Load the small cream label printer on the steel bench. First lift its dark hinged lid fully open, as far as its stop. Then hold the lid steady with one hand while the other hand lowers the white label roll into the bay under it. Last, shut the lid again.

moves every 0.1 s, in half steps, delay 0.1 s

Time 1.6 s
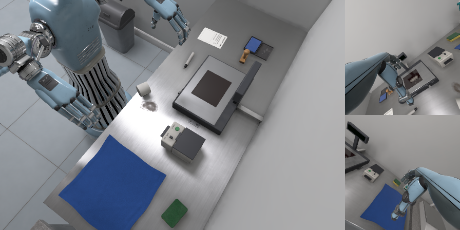C565 R437670332500600500584500446108t516523626i525655627m507655627r489656622l472656603e340662343 L506670416500600500416500554108t516477626i525345627m506345627r489344622l472344603e498652504

hold
Li499500500m500502500
Li497500500m499522502r499512503l500503502
Li494500500m498556492r499548501l502530515
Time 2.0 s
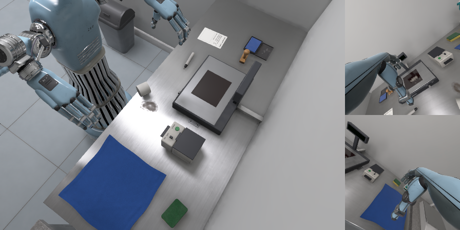C565 R437670332500600500584500446108t516523626i525655627m507655627r489656622l472656603e340662343 L506670416500600500416500554108t516477626i524345627m506347627r489344623l472344603e498652504

Li493500500m500572471r500579477l507571508
Lm502559455r502574450l509586472
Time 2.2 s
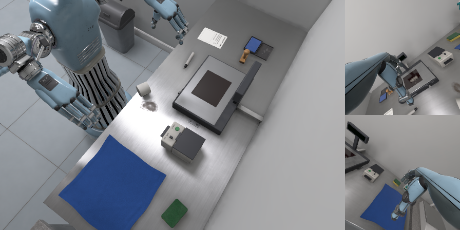C565 R437670332500600500584500446108t516523626i525655627m507655627r489656622l472656603e341662343 L506670416500600500416500554095t516477626i520345627m504387625r488378625l473364615e498652504

Li497500500r502541456l504559448
Lr501512474l501522457
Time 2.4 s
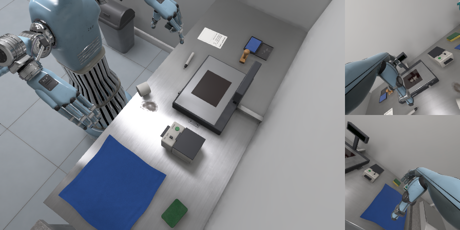C565 R437670332500600500584500446108t516523626i525655627m507655627r489656622l472656603e341662343 L506670416500600500416500554076t516478627i517345627m506426592r489432588l479431597e498652504

L500500500m500502495r501501495l500503480
Lr501501497l501500494
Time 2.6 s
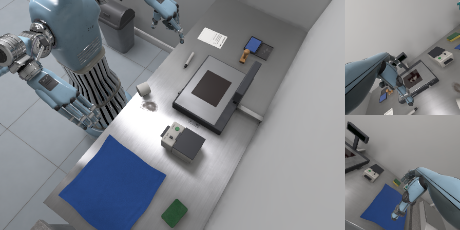C565 R437670332500600500584500446108t516523626i525655627m507655627r489656622l472656603e341662343 L506670416500600500416500554073t516477627i516345627m507430584r490436577l479439570e498652504

Lr500501497l501500496
hold
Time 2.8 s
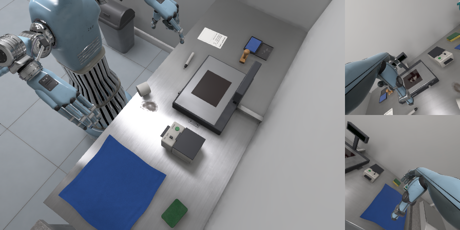C565 R437670332500600500584500446108t516523626i525655627m507655627r489656622l472656603e341662343 L506670416500600500416500554073t516477627i516345627m507431582r490436575l479440565e498652504

Re507512492 Lr500500498
Re515520486
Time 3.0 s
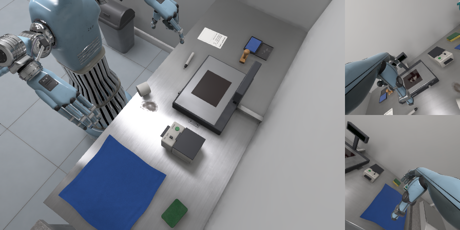C565 R437670331500600500584500446108t516523626i525655627m507655627r489656622l472656603e341662343 L506670416500600500416500554073t516477626i516345627m507431582r490437573l479440563e498652504

Re519522484 Lr500500499l501500500
Rt500501500i500499500m500499500r500499500l500499501e521526483 Lt500499500i500502500
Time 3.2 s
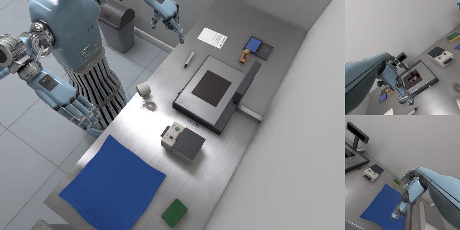C565 R437670331500600500584500446108t516523626i525655627m507655627r489656622l472656603e342665341 L506670416500600500416500554073t516477626i516345627m507431582r491437572l479440563e498652504

R506504499502500499500t500508502i500488500m500488500r500488500l501493503 L496506500499506498500t500492501i500512500
R517512494503502496500t500510502i500488500l500491503e517518489 L492514497498514496500t500490502i500512500
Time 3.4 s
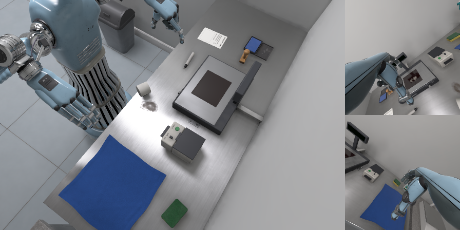C565 R437670332500600500584500446108t516524626i525654627m507654627r489655622l472655604e345668339 L506671416500600500416500554071t516476626i516346627m507431582r490437572l479440563e498652504

R529520490505504493500t500510500i500488500m500488500r500488500l500489501e520528486 L487524497499522494500t500489500i500512500
R540530487509504491500t500511499i500488500m500488500r500488500l500489499e518528487 L486532494498528492500t500487500i500505500
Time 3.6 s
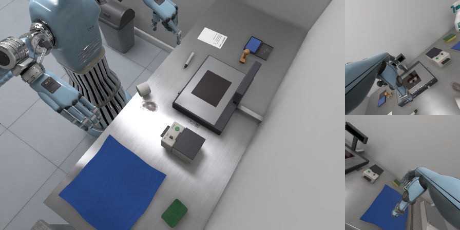C565 R440671331502600502584499445097t516531628i525644627m506644627r489645622l473647607e346669338 L505673416502600499420502560059t516469628i516356627m507431582r490437572l479440563e498653505

R546536484512506488500t500511499i500488500m500488500r500488500l500489499 L483536493496532491500i500505500
R549538482511508486500t500509499i500488500m500488500r500488500l500489500 L481536494496534491500i500501500
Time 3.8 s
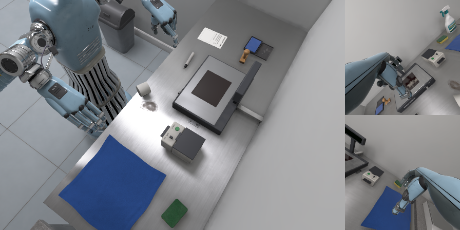C565 R445675329506600506582498444085t516535629i525636627m506637627r489637622l473639606e349672337 L503676415505600498428505569050t516461628i516360627m507431582r490437572l479440563e498656509

R551540481511508486500t500507499i500488500m500488500r500488500l500488500 L481538494497534490500t500501501i500506501m500501498r500500498l501500499
R553540480511506486500t500510500i500488500m500488500r500488500l500488500 L481538494497534490500t500505499i500503500m500500499r500500499l501500500
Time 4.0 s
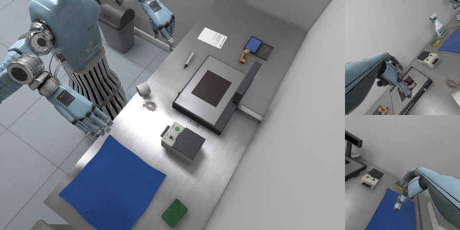C565 R451680327511599510581497441070t516542628i525629627m506629627r489630622l473632606e351676335 L501681414509600496438509578047t516460628i516361627m507431582r490437572l479440563e498659514

R553540480511506486500t500512500i500495500m500495500r500495500l500495500 L480538492496534491500t500506498i500503500l501500500
R551540481511508486500t500512500i500495500m500495500r500495500l500495500 L481538494496534491500t500498499i500509501m500500497r500500497l501500498
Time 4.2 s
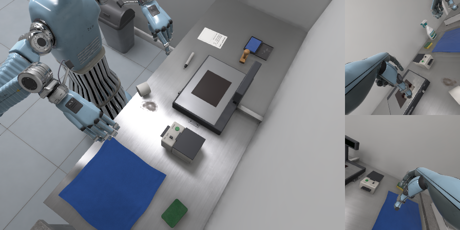C565 R457684325516598514579496439057t516548628i525621627m506621627r489622622l473624606e354680334 L499685413512599494449512585049t516463629i516365628m507431581r491437571l479440562e497662518

R551540481511508486500t500504500i500499500m500499500 L482536495497534490500t500493499i500500499m500500501r500499500l501500500
R551540481511508486500t500502500i500495500m500496500 L481538494497534490500t500497500i500505500m500501499r500500499l501500499
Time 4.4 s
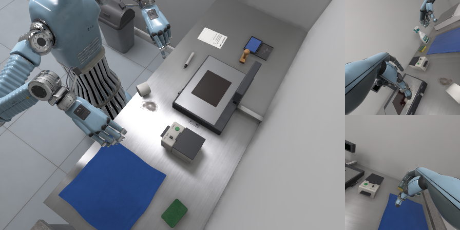C565 R463688323522596518577494436048t516555628i525619627m506620627r489620622l473622606e357684333 L497689412515598491461515591046t516462628i516369628m507431579r491437570l480440561e496665522

R551540481512508488500t500505500i500498500m500498500 L481538494496532491500t500501499i500495499m500500502r500500501l500500502
R553542480512508488500 L481538494496532491500t500498500
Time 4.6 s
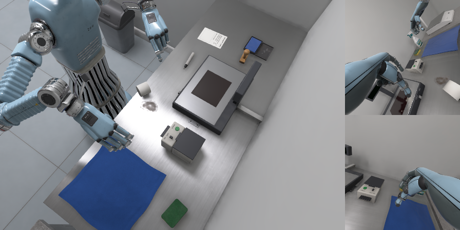C565 R469693321527594522575494434046t516555628i525617627m506618627r489619622l473621606e361689333 L495693411518598487474517595043t516460628i516369627m507431580r491437571l480440561e495668525

R553540480513508485500 L483538493497534490500
R551542481513508485500t500502500i500497500m500498500 L483538493497534490500
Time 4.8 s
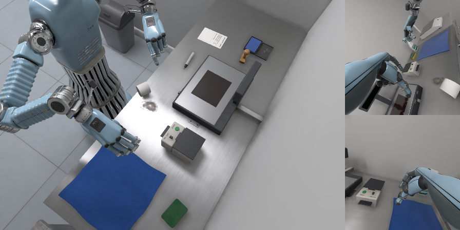C565 R475697319532591525573494432041t516559628i525617627m506618627r489619622l473621606e365694332 L493698410520597484487519597045t516460628i516365627m507431581r491437571l479440563e494670527

R550542480511508486500t500506500i500495500m500497500 L483538493496534491500
R550542480511508486500t500500499i500499500m500499500 L482538495496534491500
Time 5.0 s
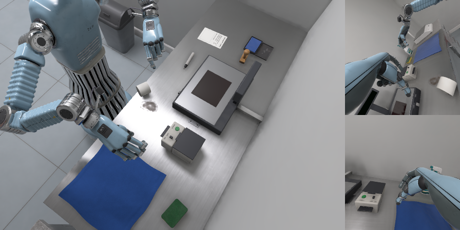C565 R480701318536589528571493430040t516560628i525616627m506617627r489619622l473621606e369699333 L492701409521596481497520598044t516458628i516365627m507431581r491437572l479440563e493672529

R551540481511508486500t500499499i500503500m500501500 L484538495497534490500
R551542481511508486500m500502500 L483538493497534490500
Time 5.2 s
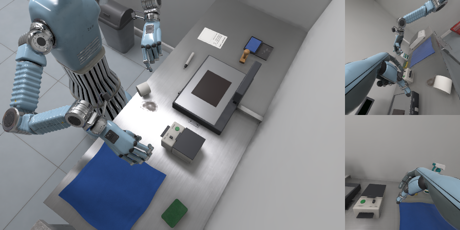C565 R486705316541586531569493428035t516563628i525613627m506615627r489619622l473621606e373703333 L490705408522595476511521597044t516458628i516365627m507431581r491437572l479440563e493674530

R550542480511508486500 L483538493497534490500
R550542480511508486500t500499500 L484538495497534490500
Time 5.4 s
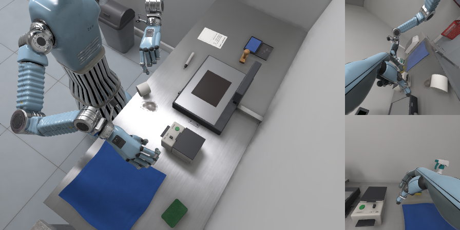C565 R493711313548581534566493425039t516562627i525617627m506617627r489619622l473621606e377708335 L488710407522593472528522593044t516458628i516365627m507431581r491437572l479440563e494677529

R550542480511508486500 L486538494497532490500
R551542481511508486500 L485538492497532490500e512542483
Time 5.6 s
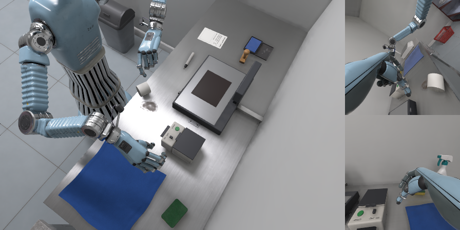C565 R498714312551578536564493424039t516562627i525617627m506617627r489619622l473621606e381712336 L486714406522592469538522590044t516458628i516365627m507431581r491437572l479440563e495681528

R549542482512508488500 L483538493497534490500e512544474
R546544484510508488500 L484538495496534488500
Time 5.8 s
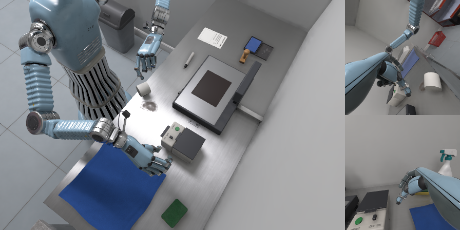C565 R506720309557573538562493422040t516561627i525617627m506617627r489619622l473621606e386716338 L484719405521591464552521583044t516458628i516365627m507431581r491437572l479440563e496685526

R538544488508508489500 L484536495496534488500
R530548494505506493500 L483538493497534490500
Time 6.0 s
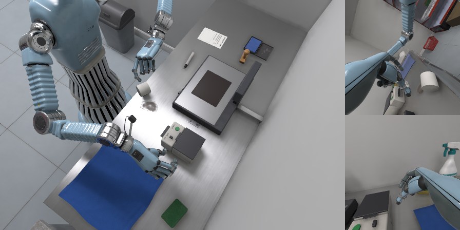C565 R510723308560570540560494420040t516561627i525617627m506617627r489619622l473621606e390719341 L483722404520590461561520577044t516458628i516365627m507431581r491437572l479440563e497691523

R524546499503504496500 L483536493497532490500
R517542503501502497500 L486532494497528490500
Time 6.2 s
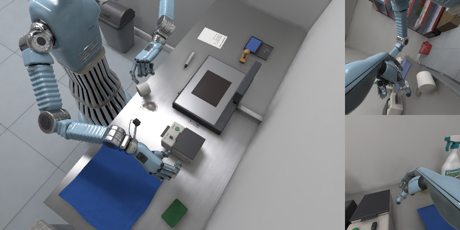C565 R514729307563567540558494419040t516561627i525617627m506617627r489619622l473621606e393722343 L480727403517588456574518565044t516458628i516365627m507431581r491437572l479440563e498697520

R509534504 L489524496498522492500
R504526504 L492518497499518494500
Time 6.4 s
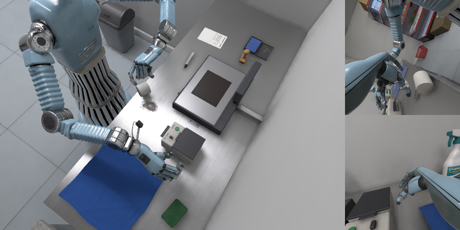C565 R516734308563566540558494419040t516561627i525617627m506617627r489619622l473621606e395724345 L479731402516587453581516557044t516458628i516365627m507431581r491437572l479440563e498701516

R504514503 L495512498501510497500
L497504499502504499500
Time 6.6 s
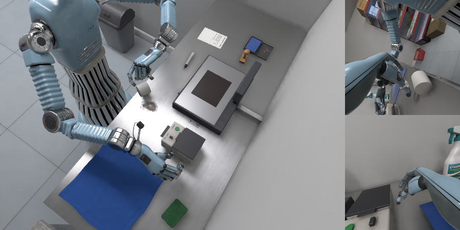C565 R516736308564566540558493419040t516561627i525617627m506617627r489619622l473621606e395725346 L478732402515586452584515553044t516458628i516365627m507431581r491437572l479440563e499703514

hold
hold
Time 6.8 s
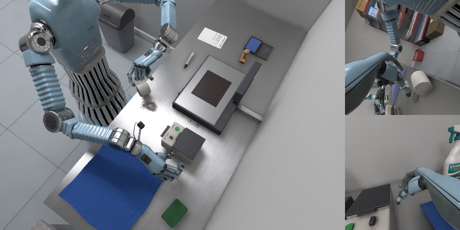C565 R517737309564566540558494419040t516561627i525617627m506617627r489619622l473621606e396726346 L478733402514587452585514551044t516458628i516365627m507431581r491437572l479440563e499704513

hold
hold
R508500512 L501506502
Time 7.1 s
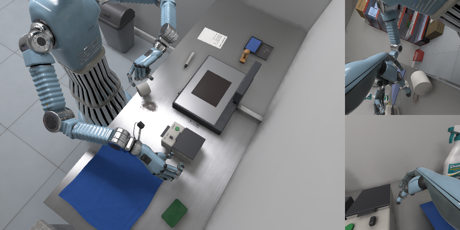C565 R517737309564566540558493419040t516561627i525617627m506617627r489619622l473621606e396726346 L478733402514587452585514551044t516458628i516365627m507431581r491437572l479440563e499704513

R516498523 L501512502
R513496522 L500516500
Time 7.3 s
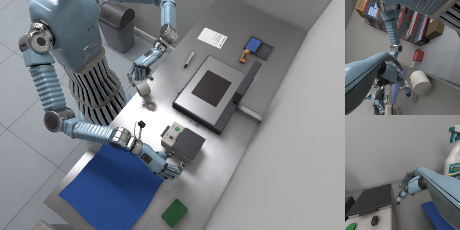C565 R518737310564566540558494419040t516561627i525617627m506617627r489619622l473621606e396726346 L478734402514587452585514551044t516458628i516365627m507431581r491437572l479440563e499704513

R505496511 L502518499
R504492507 L500518500
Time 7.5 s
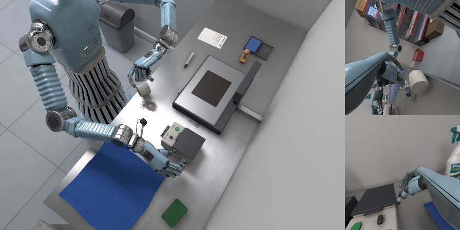C565 R519736312564566540558493419039t515562627i525617627m506617627r489618622l473621606e398727347 L478736402514587452585514551044t516458628i516365627m507431581r491437572l479440563e498705513

R504486507501500497500 L501516502
R500482504509498487500 L501516502
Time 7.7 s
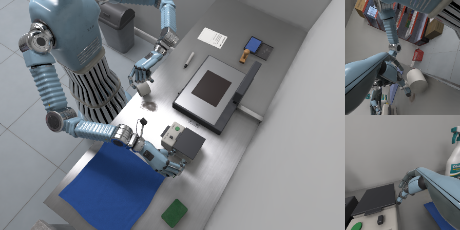C565 R519735312564566540558493419039t515562627i525617627m506617627r489618622l473621606e398727347 L478738402514587453585514551044t516458628i516365627m507431581r491437572l479440563e498706513

R501484502518496478500t502498500e486504498 L501516502
R502486499521496474500 L500514500
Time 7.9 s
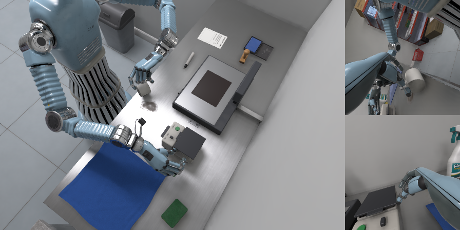C565 R519733312567560543558493419039t515562627i525617627m506617627r489618622l473621606e397727347 L478740402514587453585514551044t516458628i516365627m507431581r491437572l479440563e498707513

R504484498522496471500 L500512500e501498502
R505484497521496470500 L501512502
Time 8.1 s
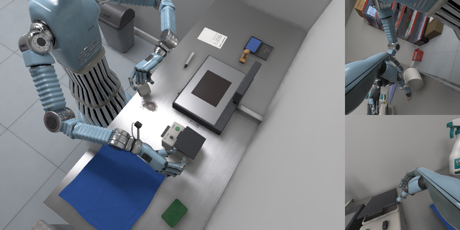C565 R520731312572549549559494420039t516562627i525617627m506617627r489618622l473621606e396727347 L478741402514587452585514551044t516458628i516365627m507431581r491437572l479440563e497708513

R506486495520496472500 L501510502
R511488495518496478500t501497500 L498510501
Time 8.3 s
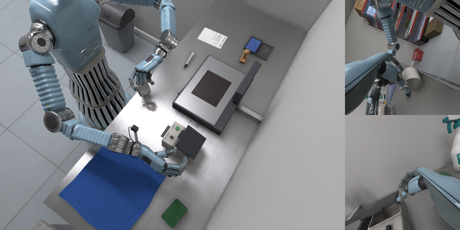C565 R520729312575539553560493420039t516562627i525617627m506617627r489618622l473621606e395728347 L479742402514587452585514551044t516458628i516365627m507431581r491437572l479440563e498708513

R512488492513498482500t500498500 L500510500
R512492492t499499500 L500510500
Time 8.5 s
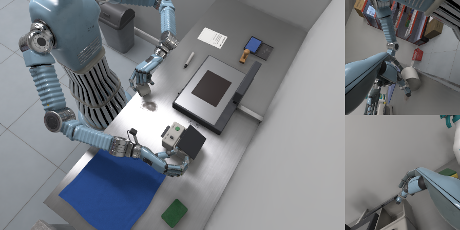C565 R522727312577527558561493421040t517561627i525617627m506617627r489619622l473621606e396727347 L478744402514587452585514551044t516458628i516365627m507431581r491437572l479440563e497709513

R511494495503502496500t499500500 L498508501
L498504501
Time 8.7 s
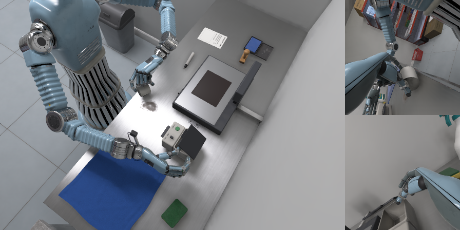C565 R524726311578524558561493421040t516561627i525617627m506617627r489618622l473621606e398727347 L479745402514587453585514551044t516458628i516365627m507431581r491437572l479440563e497709513

hold
hold
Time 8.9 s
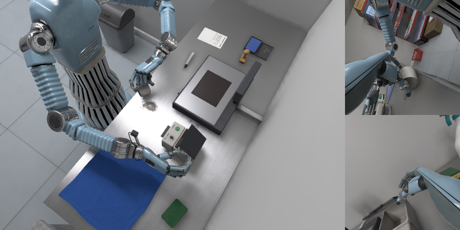C565 R524726311578523558560493421040t516561627i525617627m506617627r489618622l473621606e399727347 L478745402514587452585514551044t516458628i516365627m507431581r491437572l479440563e497710513

hold
R511490499500498500500 Lt500496500i500506500
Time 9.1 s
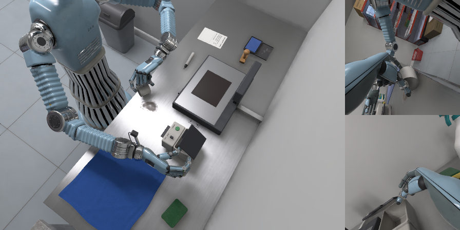C565 R524726311578523558560493421040t516561627i525617627m506617627r489618622l473621606e399727347 L478745402514587452585514551044t516458628i516365627m507431581r491437572l479440563e497710513

R525482501500496500500
R530476501 Lt500496500i500506500
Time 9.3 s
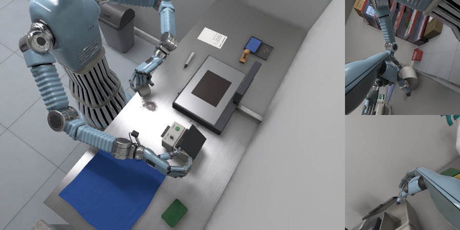C565 R526724311578523558561493421040t516561627i525617627m506617627r489618622l473621606e400726347 L478745402514587452585514551040t516456628i516368627m507431581r491437572l479440563e497710513

R529478499 Lt500495500i500506500
R530480498 Lt500495500i500505500
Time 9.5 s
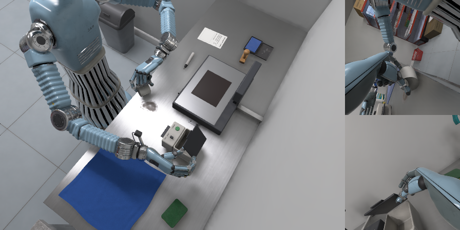C565 R529722311577523559562493422040t516561627i525617627m506617627r489618622l473621606e403724348 L478745402514587452585514551037t517454628i516371627m507431582r491437572l479440563e497710513

R532484497 Lt499495500i500506500
R530486497 Lt499498500i500503500l501500500
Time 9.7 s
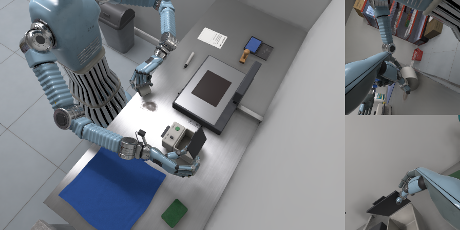C565 R533720310577523559562493422040t516561627i525617627m506617627r489619622l473621606e407722348 L478745402514587452585514551032t517451628i516374627m507431582r491437572l479440563e497710513

R525490496 Lt499494500i501510500m500501497r499500497l501500497
R523492493 Lt500488500i502517499m500501496r500501496l501500496
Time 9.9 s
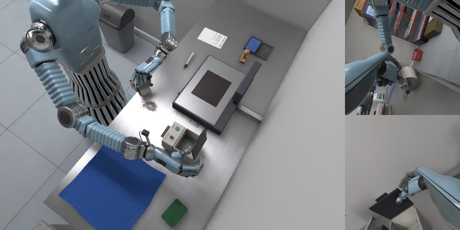C565 R536719310577523559562493422040t516561627i525617627m506617627r489619622l473621606e411720349 L478745402514587452585514551032t516451628i516374627m507431582r491437571l479440563e497710513

R523496488 Lt500487500i502519499
R522496485 L500500500t500485500i502520498m501501496r500500496l501500496
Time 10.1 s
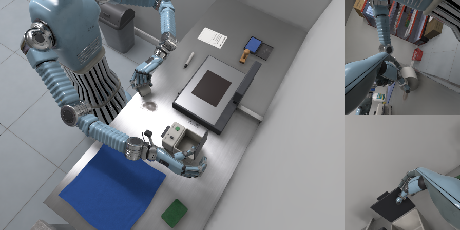C565 R538718309577523559562493422040t516561627i525617627m506617627r489618622l473621606e415718350 L478745402514587452585514551029t517448628i516376627m507431580r491438569l479439560e497710513

R521498488 Li502521498m501501496r500500496
R519498488 Lr499500496l501500497
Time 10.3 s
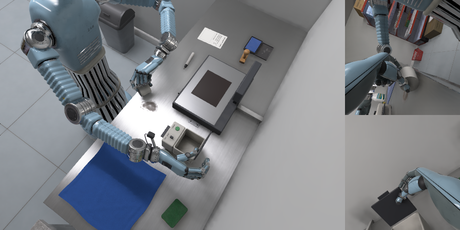C565 R541718308577523559562493422040t516561627i525617627m506617627r489619622l473621606e420715352 L478745402514587452585514551027t517446628i516376627m507431579r491438566l479439558e497710513

R517502489 Li502520498m500501496r499500496l501500497
R512502496
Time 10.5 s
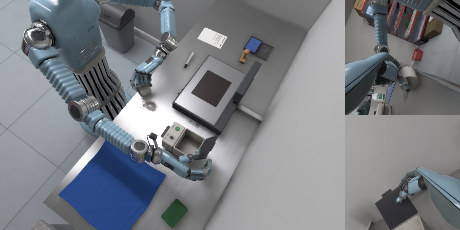C565 R543718306577523559562493422040t516561627i525617627m506617627r489618622l473621606e424712354 L478745402514587452585514551026t517446629i516376627m507430579r491439564l479439556e497710513

Lt499489499m500501496r500500496l500500497
hold
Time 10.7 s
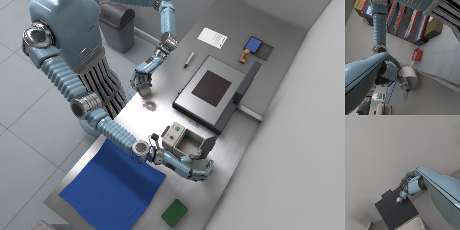C565 R544718306577523559562493422040t516561627i525617627m506617627r489618622l473621606e427709355 L478745402514587452585514551026t517446629i516376627m507431578r491439562l479439554e497710513

Lm501501496r500499498l500499498
Rt500505499i500495500m500495500r500495500l500495500 L500496500r499498498l500499498
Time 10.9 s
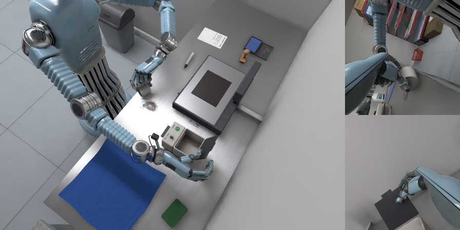C565 R544718306577523559562493422040t516561627i525617627m506617627r489618622l473621606e427709355 L478745402514587452585514551026t517446628i516376627m506431578r491439560l479439553e497710513

L500476500
R500498500500498500500t500505499i500495500m500495500r500495500l500495500 L501450497
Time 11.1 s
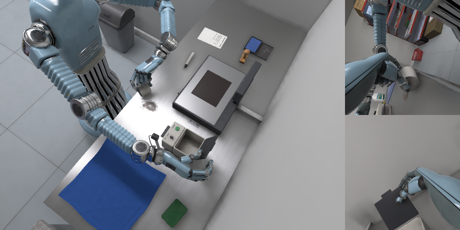C565 R544718306577523559562493422035t516563627i525615627m506615627r489616622l473618606e427709355 L478744402514587453585514551026t517446628i517376627m507431577r491438559l478438552e497710513

Rt500505502i500495500m500495500r500495500l500495500 L508432489500496500500m500501496r500498499l501499499
Rt500505500i500495500m500495500r500495500l500495500 L517424476499490503500
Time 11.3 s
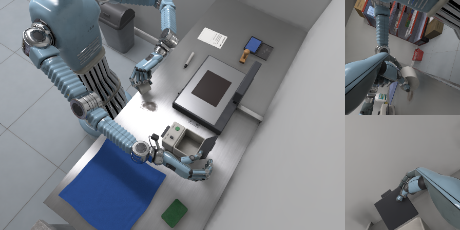C565 R544718306577523560562493422029t516567626i525612627m506612627r489613622l473615606e427709355 L479738401515587453584514552026t517446628i517376627m507431577r490437559l478438551e498707513

Rt500506499i500495500m500495500r500495500l500495500 L530426456500482504500e519458471
Rt500501500i500495500m500495500r500495500l500495500 L541432439501476506500e520456459
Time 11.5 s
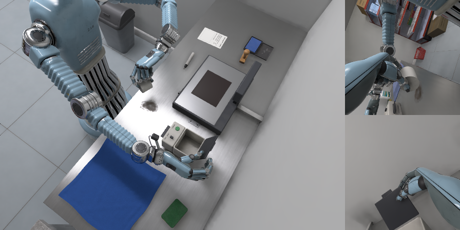C565 R544718306577523560562493422023t516569628i525608627m506609627r489610622l473611606e427708355 L482729398516587453582515556026t517446628i517376627m506431576r491436558l478437551e500704511

Rt500499501i500495500m500495500r500495500l500495500 L550446430502470508500m501501496
Ri500495500m500495500r500495500l500495500 L556460423502466508500
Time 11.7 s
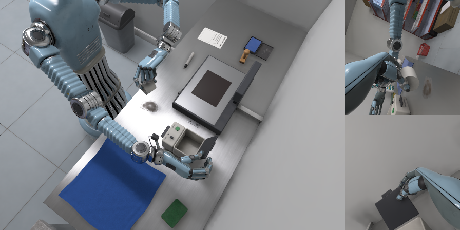C565 R544718306577523560562493422019t516570627i525605627m506605627r489607622l472608606e427708355 L487722391518588456575517564026t517446628i517376627m506431576r491436558l479437551e502698506

Ri500495500m500495500r500495500l500495500 L557476421501466506500
Ri500495500m500495500r500495500l500495500 L557488421501464506500
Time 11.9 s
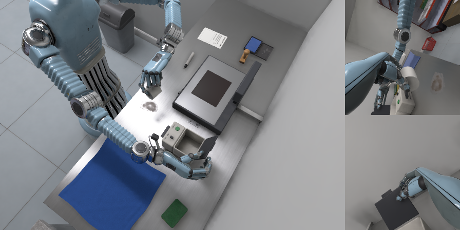C565 R544718306577523560562493422017t516569628i525602627m506602627r489603623l472605606e427708355 L493719382521589460566518573026t517446628i517376627m507431575r491436558l479437551e503695500

Ri500495500m500495500r500495500l500495500 L558494420501464506500e507476443
Ri500495500m500495500r500495500l500495500 L558496420501464506500e505474437
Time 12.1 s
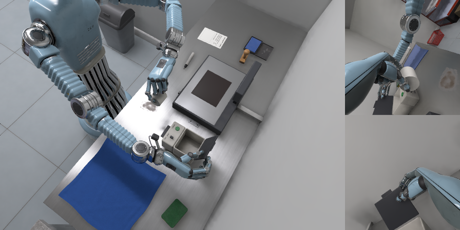C565 R544718306577523560562493422015t516568628i525600627m506600627r489601623l472603606e428708355 L498718375523590463557519580026t517446628i517376627m507431575r491436558l479437551e505693493

Ri500495500m500495500r500495500l500496500 L559496421501464506500e500474437
Rt500506498i500499499m500500499r500495500l500496500 L559496421499464507500e498474432
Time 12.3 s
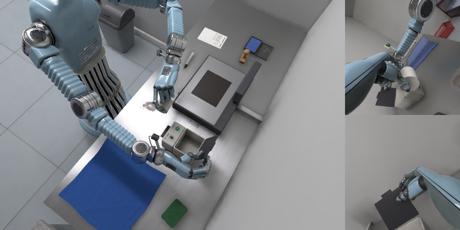C565 R544718306577523560562493422011t516568628i525596627m506596627r489597623l472599606e427708355 L506718364525591468543519588026t517446628i517376627m507431575r491436558l479437551e505690486

Rt500510497i499498498m500501499 L558496420499464507500
Rt500511497i499498498m500501499 L558498420501464506500
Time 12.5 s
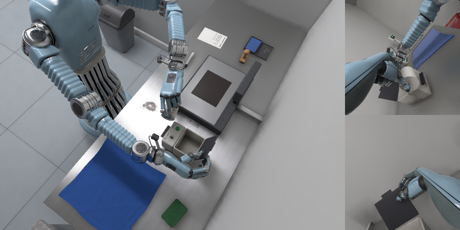C565 R544718306577523560562493422009t516570628i525596627m506595627r489594622l472597606e427708355 L513718356525593472530520593026t517446628i517376627m507431575r491436558l479437551e505688478

Ri499496499 L559498421500464504500
Rt501510497i499495499m500499500 L559500421500466504500
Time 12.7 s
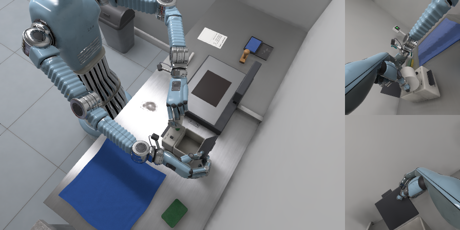C565 R544718307577523560562494422007t516572627i524596627m506596626r489593622l472596606e427708355 L519717347526594476516520597026t517446628i517376627m507431575r491436558l479437551e503685469

Rt501511497i499494498m500498500 L557504425502470504500
Rt501512496i499493497 L551510432501476502500
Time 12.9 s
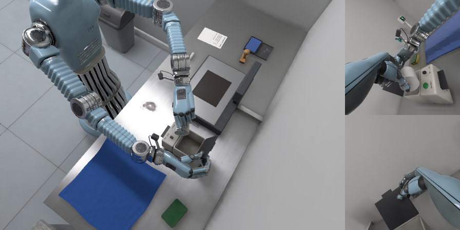C565 R544718306577523560562494422007t516572627i524596627m506596626r489593622l472596606e427708355 L524717341526594479507520598026t517446628i517376627m507431575r491436558l479437551e500684459

L540512449500484500500
Rt501511495 L528514466499492498500
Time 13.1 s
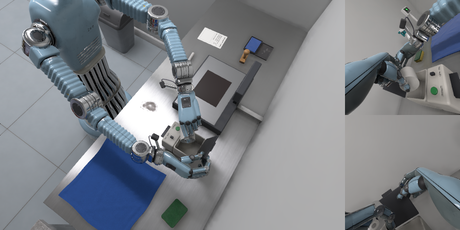C565 R544718306577523560563494422005t517573626i525595627m506594626r489593622l472596606e427708355 L531719332526595483496519598026t517446628i517376627m507431575r491436558l479437551e495684448

L516508483499496498500
hold
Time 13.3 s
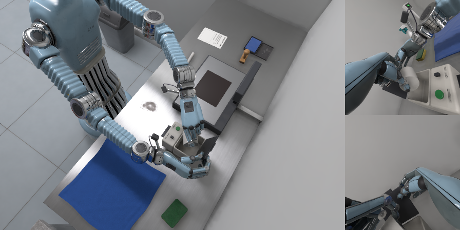C565 R544718306577523560563494422004t517574625i525596626m506594626r489593622l472596606e427708355 L533720329526595483494519598026t517446628i517376627m507431575r491436558l479437551e490685441

Rt500508497i498491497 L502502499
R499498498t499506498
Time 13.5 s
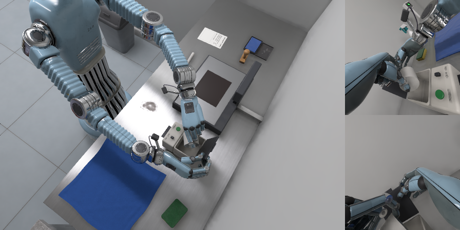C565 R544718306577523560563494422002t518577624i525597627m506594626r489593622l472596606e427708355 L533720329526595483494519598026t517446628i517376627m507431575r491436558l479437551e489685440

hold
L500502500
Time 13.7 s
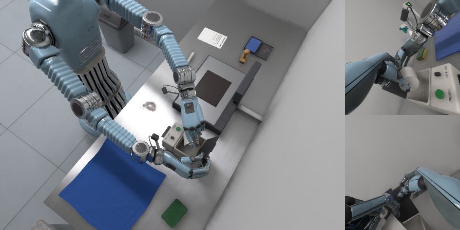C565 R544718306577523560563494422002t517577624i524597627m506594626r489593622l472596606e427708355 L533720329527595483494519598026t517446628i517376627m507431575r491436558l479437551e489685440

L502510499
L503522496499502498500
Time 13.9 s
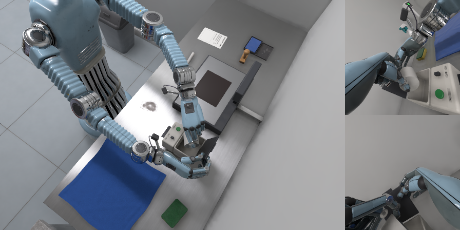C565 R544718306577523560563494422002t517577624i524597627m506594626r489593622l472596606e427708355 L534720329527595483494519598026t517446628i517376627m507431575r491436558l479437551e489685440

L503530496
L504532498
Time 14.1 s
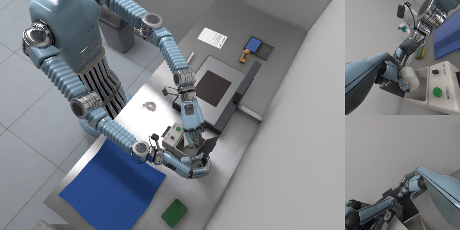C565 R544718306577523560563494422002t517577624i524597627m506594626r489593622l472596606e427708355 L534724328527595483495519598026t517446628i517376627m507431575r491436558l479437551e488687439

L502536499
L500538500
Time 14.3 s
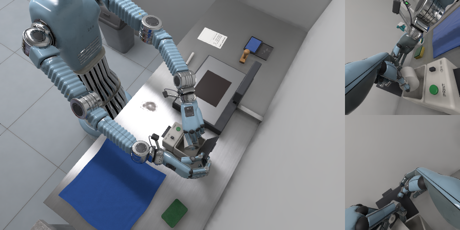C565 R544718306577523560563494422002t517577624i524597627m506594626r489593622l472596606e427708355 L534727328527595483495519598026t517446628i517376627m507431575r491436558l479437551e487689438

L500538500
L500538500
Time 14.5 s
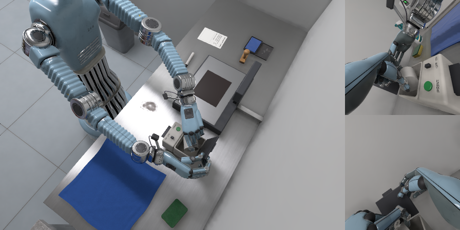C565 R544718306577523560563494422002t517577624i524597627m506594626r489593622l472596606e427708355 L534732328527595483495519598026t517446628i517376627m507431575r491436558l479437551e487691438

L500536500
L500536500
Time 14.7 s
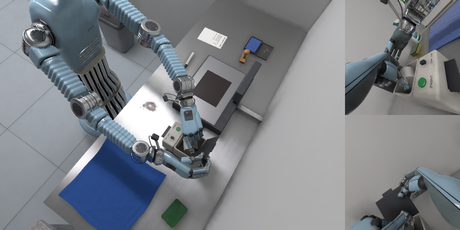C565 R544718306577523560563494422002t517577624i524597627m506594626r489593622l472596606e427708355 L534736328527595483495519598026t517446628i517376627m507431575r491436558l479437551e486694437

L502528499
L500520500500500500500
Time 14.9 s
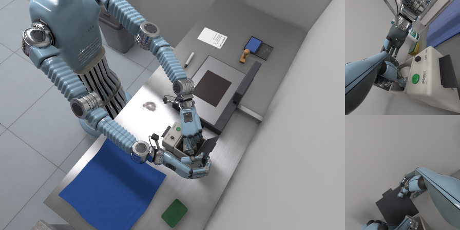C565 R544718306577523560563494422002t517577624i524597627m506594626r489593622l472596606e427708355 L534740328527595483495519598026t517446628i517376627m507431575r491436558l479437551e484696436

L499516498
L500514500
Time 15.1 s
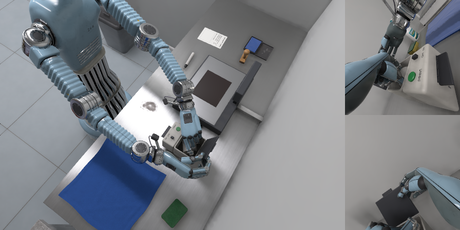C565 R544718306577523560563494422002t517577624i524597627m506594626r489593622l472596606e427708355 L534742328527595483495519598026t517446628i517376627m507431575r491436558l479437551e483697435

hold
Rt499505498i499489496
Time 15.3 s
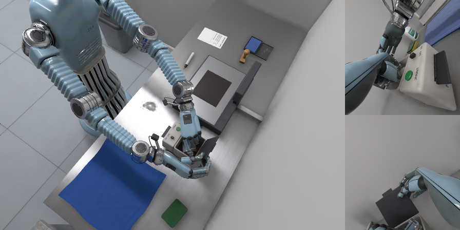C565 R544718306577523560563494422002t517577624i524597627m506594626r489593622l472596606e427708355 L534743328527595483495519598026t517446628i517376627m507431575r491436558l479437551e482697434

hold
hold
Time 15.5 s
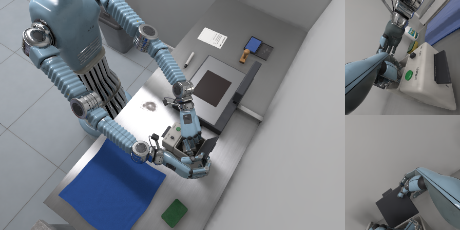C565 R544718306577523560563494422002t517577624i525597627m506594626r489593622l472596606e427708355 L534743328527595483495519598026t517446628i517376627m507431575r491436558l479437551e482697434

L500502500t500495500i501511500m500501498
Lt500501500i500500501m500501500
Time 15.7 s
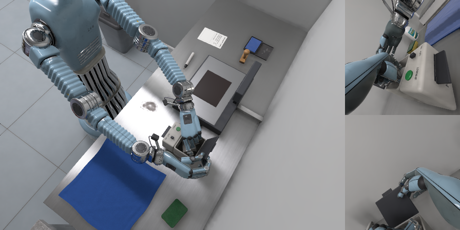C565 R544718306577523560563494422002t517577624i526597627m506594626r489593622l472596606e427708355 L534744328527595483495519598026t517446628i517375627m507431575r491436558l479437551e482697434

Lt500502500i500498500m500500499
Lt500502500m500500499
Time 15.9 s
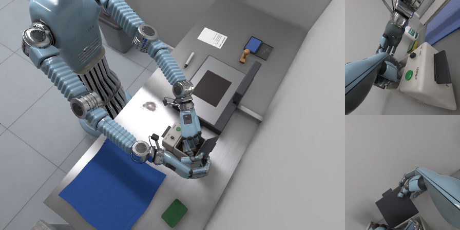C565 R544718306577523560563494422002t517577624i526597627m506594626r489593622l472596606e427708355 L534744328527595483495519598028t517447629i517374628m506431575r491436558l479437551e481697433

L500494500m500500499
L500482500
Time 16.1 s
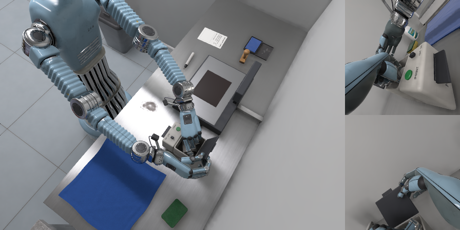C565 R544718306577523560563494422003t517577624i526597627m506594626r489593622l472596606e427708355 L534744328527595483495519598030t518448629i517373628m506431575r491436558l479437551e481697433

L500466500
L500454500t499500500
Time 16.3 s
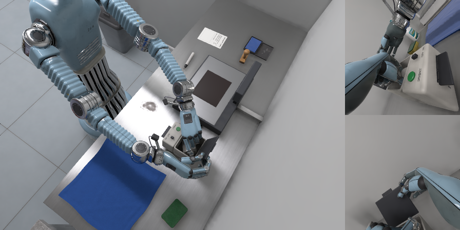C565 R544718306577523560563494422003t517577624i526597627m506594626r489593622l472596606e427708355 L534741328527595483495519598030t518448629i517373628m506431575r491436558l479437551e482697434

L499442503i500499500m501500501r500500502l500500502e521466516
L497434504t499501500m501500502r500500505l500502504e524460517
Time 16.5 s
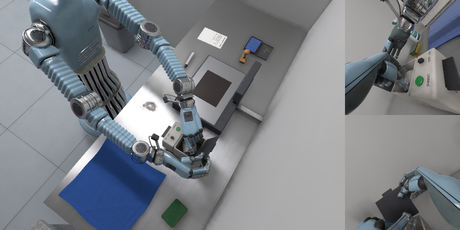C565 R544718306577523560563494422003t517577624i526597627m506594626r489593622l472596606e427708355 L534736328527595483495519598030t517448629i517373627m506431575r491436558l479437551e484695436

L497432517m501500504r500501505l500502508
L491440540t499501499m500500504r500501508l500501504
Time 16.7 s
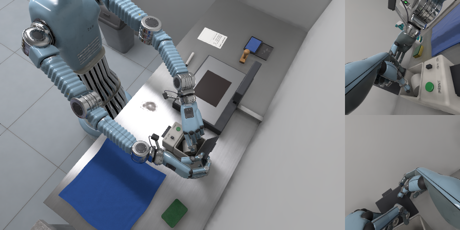C565 R544718306577523560563494422003t517577624i526597627m506594626r489593622l472596606e427707355 L534728328527595483495519598031t517449629i517372628m507431577r491436561l478438554e487690438

L488452566t499501499m500500504r500500505l501502505
L482470585m500500502r500499505l502501504
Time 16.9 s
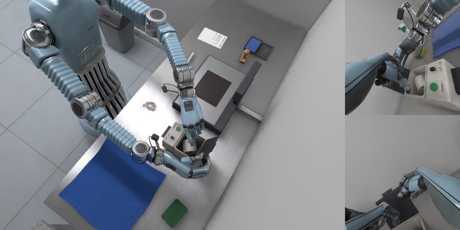C565 R544718306577523560563494422003t517576624i526597627m506594626r489593622l472596606e427708355 L533721334528595483495519598032t518450628i517372628m507431578r491437566l478439557e493686446

L478480591501502502500m500500502r499500503
L479480593r499500503l501499502
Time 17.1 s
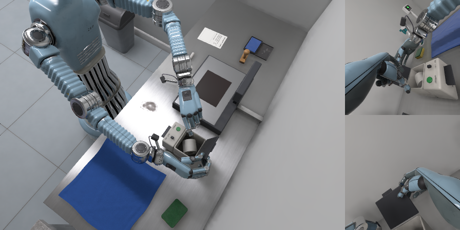C565 R544718306577523560563494422003t517577624i526597627m506594626r489593622l472596606e427708355 L531719344528594483495520598032t518450628i517372628m507430579r491437568l479440561e499683458

L481480588r500500502l501499502e521476597
L483482578m500501502r500500502
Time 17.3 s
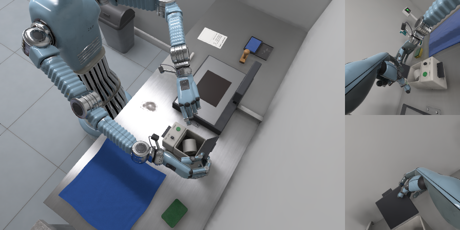C565 R544718306577523560563494422003t517576624i526597627m506594626r489593622l472596606e427708355 L529716354528594482495520598032t517450628i517372628m507430580r490437570l479440562e503681470

L486486561
Rt498505498i497489495 L490490543
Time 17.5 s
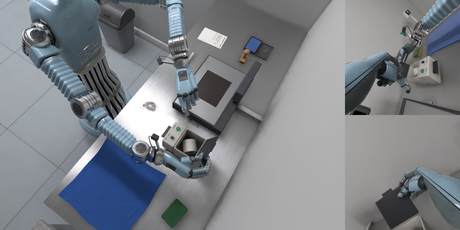C565 R544718306577523560563494422003t517577624i526597627m506594626r489593622l472596606e427708355 L527714362528594482495520598032t517450628i517372628m506431581r491437571l480439563e505678479

L495492527
hold
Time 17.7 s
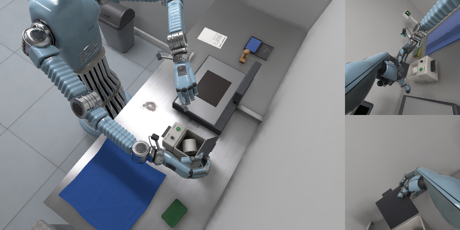C565 R544718306577523560563494422003t517577624i525597626m506594626r489593622l472596606e427708355 L527713366528595482495520598032t517450628i517372628m506431581r491437571l480439563e505677485

hold
hold
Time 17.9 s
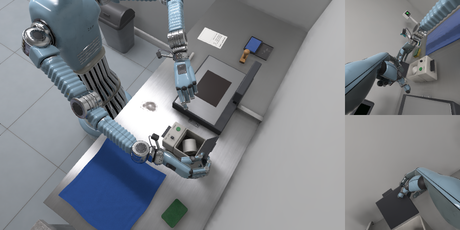C565 R544718306577523560563494422003t517577624i524597626m506594626r489593622l472596606e427708355 L526713367527595483495519598032t517450628i517372628m506431581r491437571l480439563e505677486

hold
R494498501498502501500t500511499i499494498
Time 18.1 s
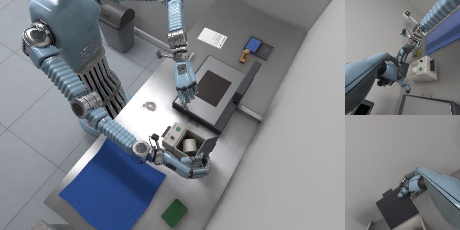C565 R544718306577523560563494422003t517576624i524597626m506594626r489593622l472596606e427708355 L527713367527595483495519598032t517450628i517372628m506431581r491437571l480439563e505677486

R490498503t500501500i500499500
R487498504499502498500t500498500i500502500m500502500r500502500l500502500
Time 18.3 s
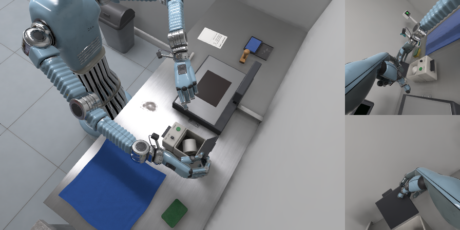C565 R543718307577524559562494422003t517577625i524598626m506594626r489593622l472596606e426709355 L527713367527595483495519598032t517450628i517372628m506431581r491437571l480439563e505677486

R483498506t500495500i500503500m500504500r500505500l500505500
R477500512t500487502i501513500m500514500r500511500l501513501
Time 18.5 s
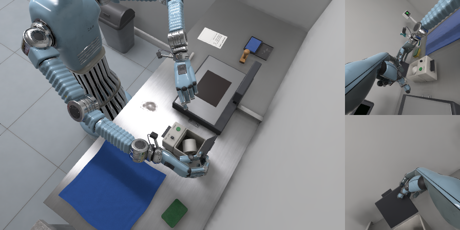C565 R542717307578524558561494421006t517574625i524599627m506595626r489594622l472597606e423712353 L527713367527595483495519598032t517450628i517372628m506431581r491437571l480439563e505677486

R472500516t500482503i500519501m500520501r500517501l500517501 L498500501
R467504519500500500500t500488502i500514501m500517501l501513500e443524475
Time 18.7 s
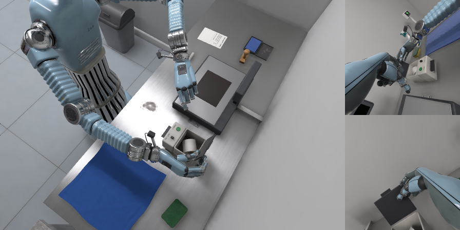C565 R539718308578524558561494421021t517568626i525607627m506604627r489601623l472605607e419715352 L526713367527595483495519598032t517450628i517372628m506431581r491437571l480439563e505677486

R461510520t499497500r500512500l500512499e437522473
R455518518r500508499l500508499
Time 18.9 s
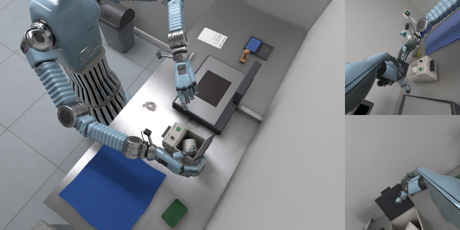C565 R535718310578524558560493421041t517559627i524616628m506615627r489611623l473614607e413718349 L526713367527595483495519598032t517450628i517372628m506431581r491437571l480439563e505677486

R455522513t500502500
R459528512
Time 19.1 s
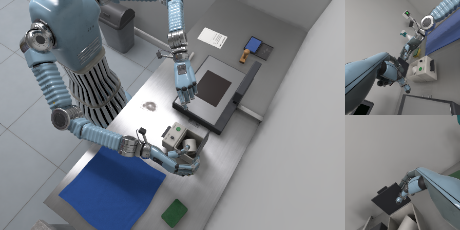C565 R531721311578524558561493421039t516561627i524617628m506617628r489617623l472620606e406721347 L526713367527595483495519598032t517450628i517372628m506431581r491437571l480439563e505677486

R464532509
R474534506
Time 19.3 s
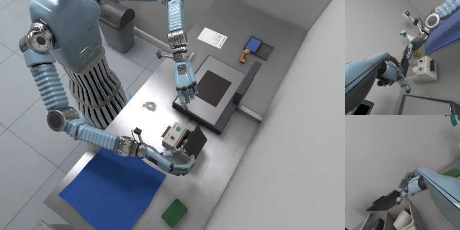C565 R527723312578524558561493421039t516561627i524617628m506617628r489618623l472621606e400724346 L526713367527595483495519598032t517450628i517372628m506431581r491437571l480439563e505677486

R482532504
R487528502
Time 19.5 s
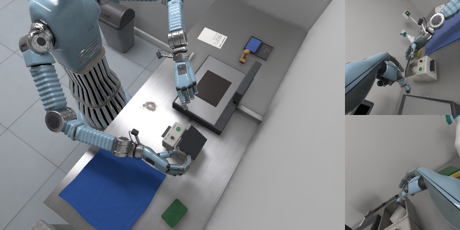C565 R524728313578524558561493421039t516561627i524617628m506617628r489618622l472621606e397726347 L526713367527595483495519598032t517450628i517372628m506431581r491437571l480439563e505677486

R490524498
R491520496m500501500
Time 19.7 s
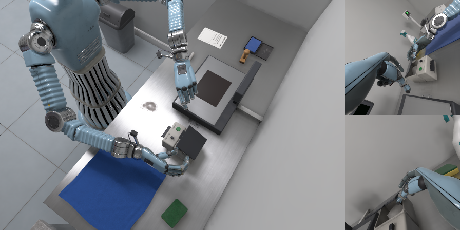C565 R523731313578524558561493421039t516561627i524617628m506617628r489618622l472621606e396728347 L527713367527595483495519598032t517450628i517372628m506431581r491437571l480439563e505677486

R489520492
R489516487
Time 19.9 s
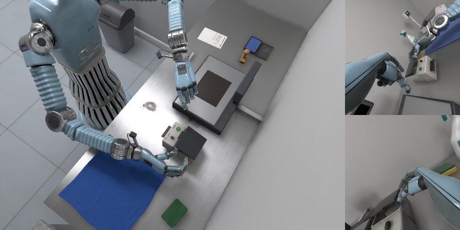C565 R522734312578524558561493421039t516561627i524617628m506617628r489618622l472621606e396729348 L526713367527595483495519598032t517450628i517372628m506431581r491437571l480439563e505677486

R488514486
R477500476
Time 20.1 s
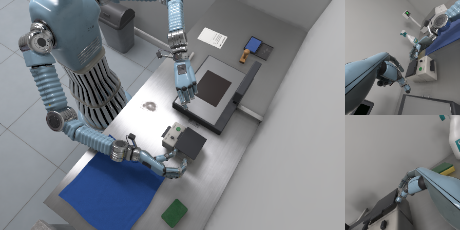C565 R520735311578524558561494421039t517561627i524617628m506617627r489618622l472621606e396731349 L526713367527595483495519598032t517450628i517372628m506431581r491437571l480439563e505677486

R463476469
R447448470e448472468
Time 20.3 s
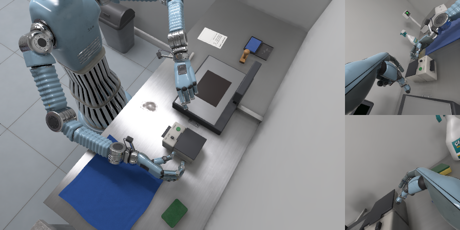C565 R517734308578524558561494421039t517561627i524617628m506617627r489618622l472621606e395731349 L527714367527595483495519598032t517450628i517372628m506431581r491437571l480439563e505677486

R438428475e433458460
R439424481e435458463
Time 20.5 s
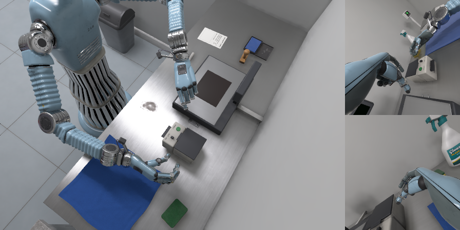C565 R511728304578524558561493421039t517561627i524617628m506617627r489618622l472621606e389728346 L526713367527595483495519598032t517450628i517372628m506431581r491437571l480439563e505677486

R445432485e444462472
R458448487e460472482
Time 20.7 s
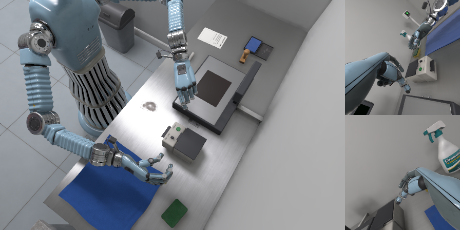C565 R504720302578524558561493421039t517561627i524617628m506617627r489618622l472621606e382723342 L526713367527595483495519598032t517450628i517372628m506431581r491437571l480439563e505677486

R471462492e475482490
R487480497e488492495
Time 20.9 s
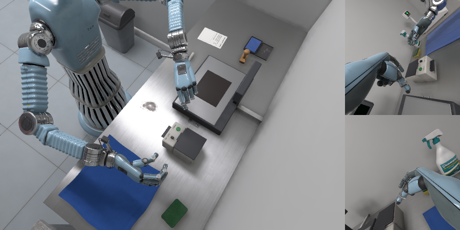C565 R500715301578524558561494421039t517561627i524617628m506617627r489618622l472621606e377720339 L526713367527595483495519598032t517450628i517372628m506431581r491437571l480439563e505677486

hold
hold
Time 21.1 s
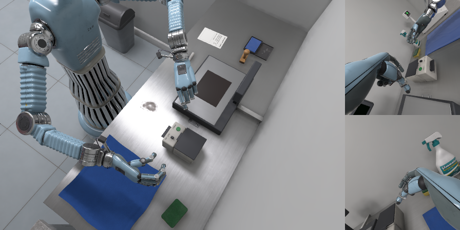C565 R499713300578524558561494421039t517561627i524617628m506617627r489618622l472621606e375719339 L526713367527595483495519598032t517450628i517372628m506431581r491437571l480439563e505677486

hold
R498500501
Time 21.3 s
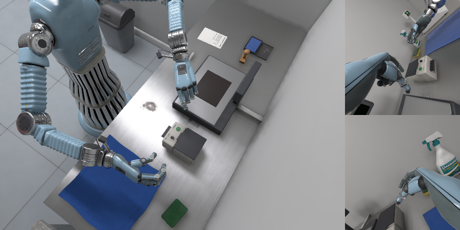C565 R499713301578524558561494421039t517561627i524617628m506617627r489618622l472621606e375719339 L527713367527595483495519598032t517450628i517372628m506431581r491437571l480439563e505677486

hold
hold
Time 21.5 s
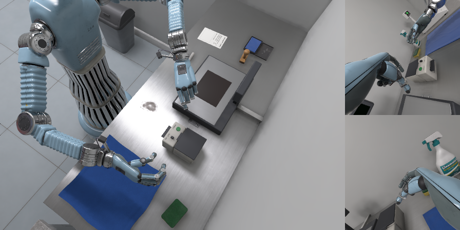C565 R499713301578524558561494421039t517561627i524617628m506617627r489618622l472621606e375719339 L526713367527595483495519598032t517450628i517372628m506431581r491437571l480439563e505677486

hold
hold
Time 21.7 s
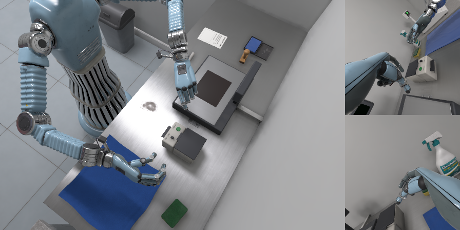C565 R499713301578524558561494421039t517561627i524617628m506617627r489618622l472621606e375719339 L526713367527595483495519598032t517450628i517372628m506431581r491437571l480439563e505677486

hold
hold
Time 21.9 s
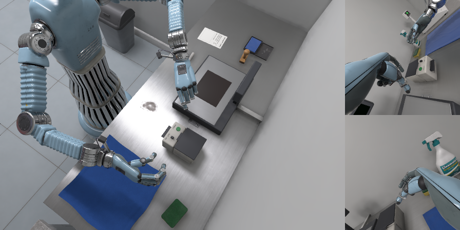C565 R499713301578524558561494421039t517561627i524617628m506617627r489618622l472621606e375719339 L526713367527595483495519598032t517450628i517372628m506431581r491437571l480439563e505677486

done
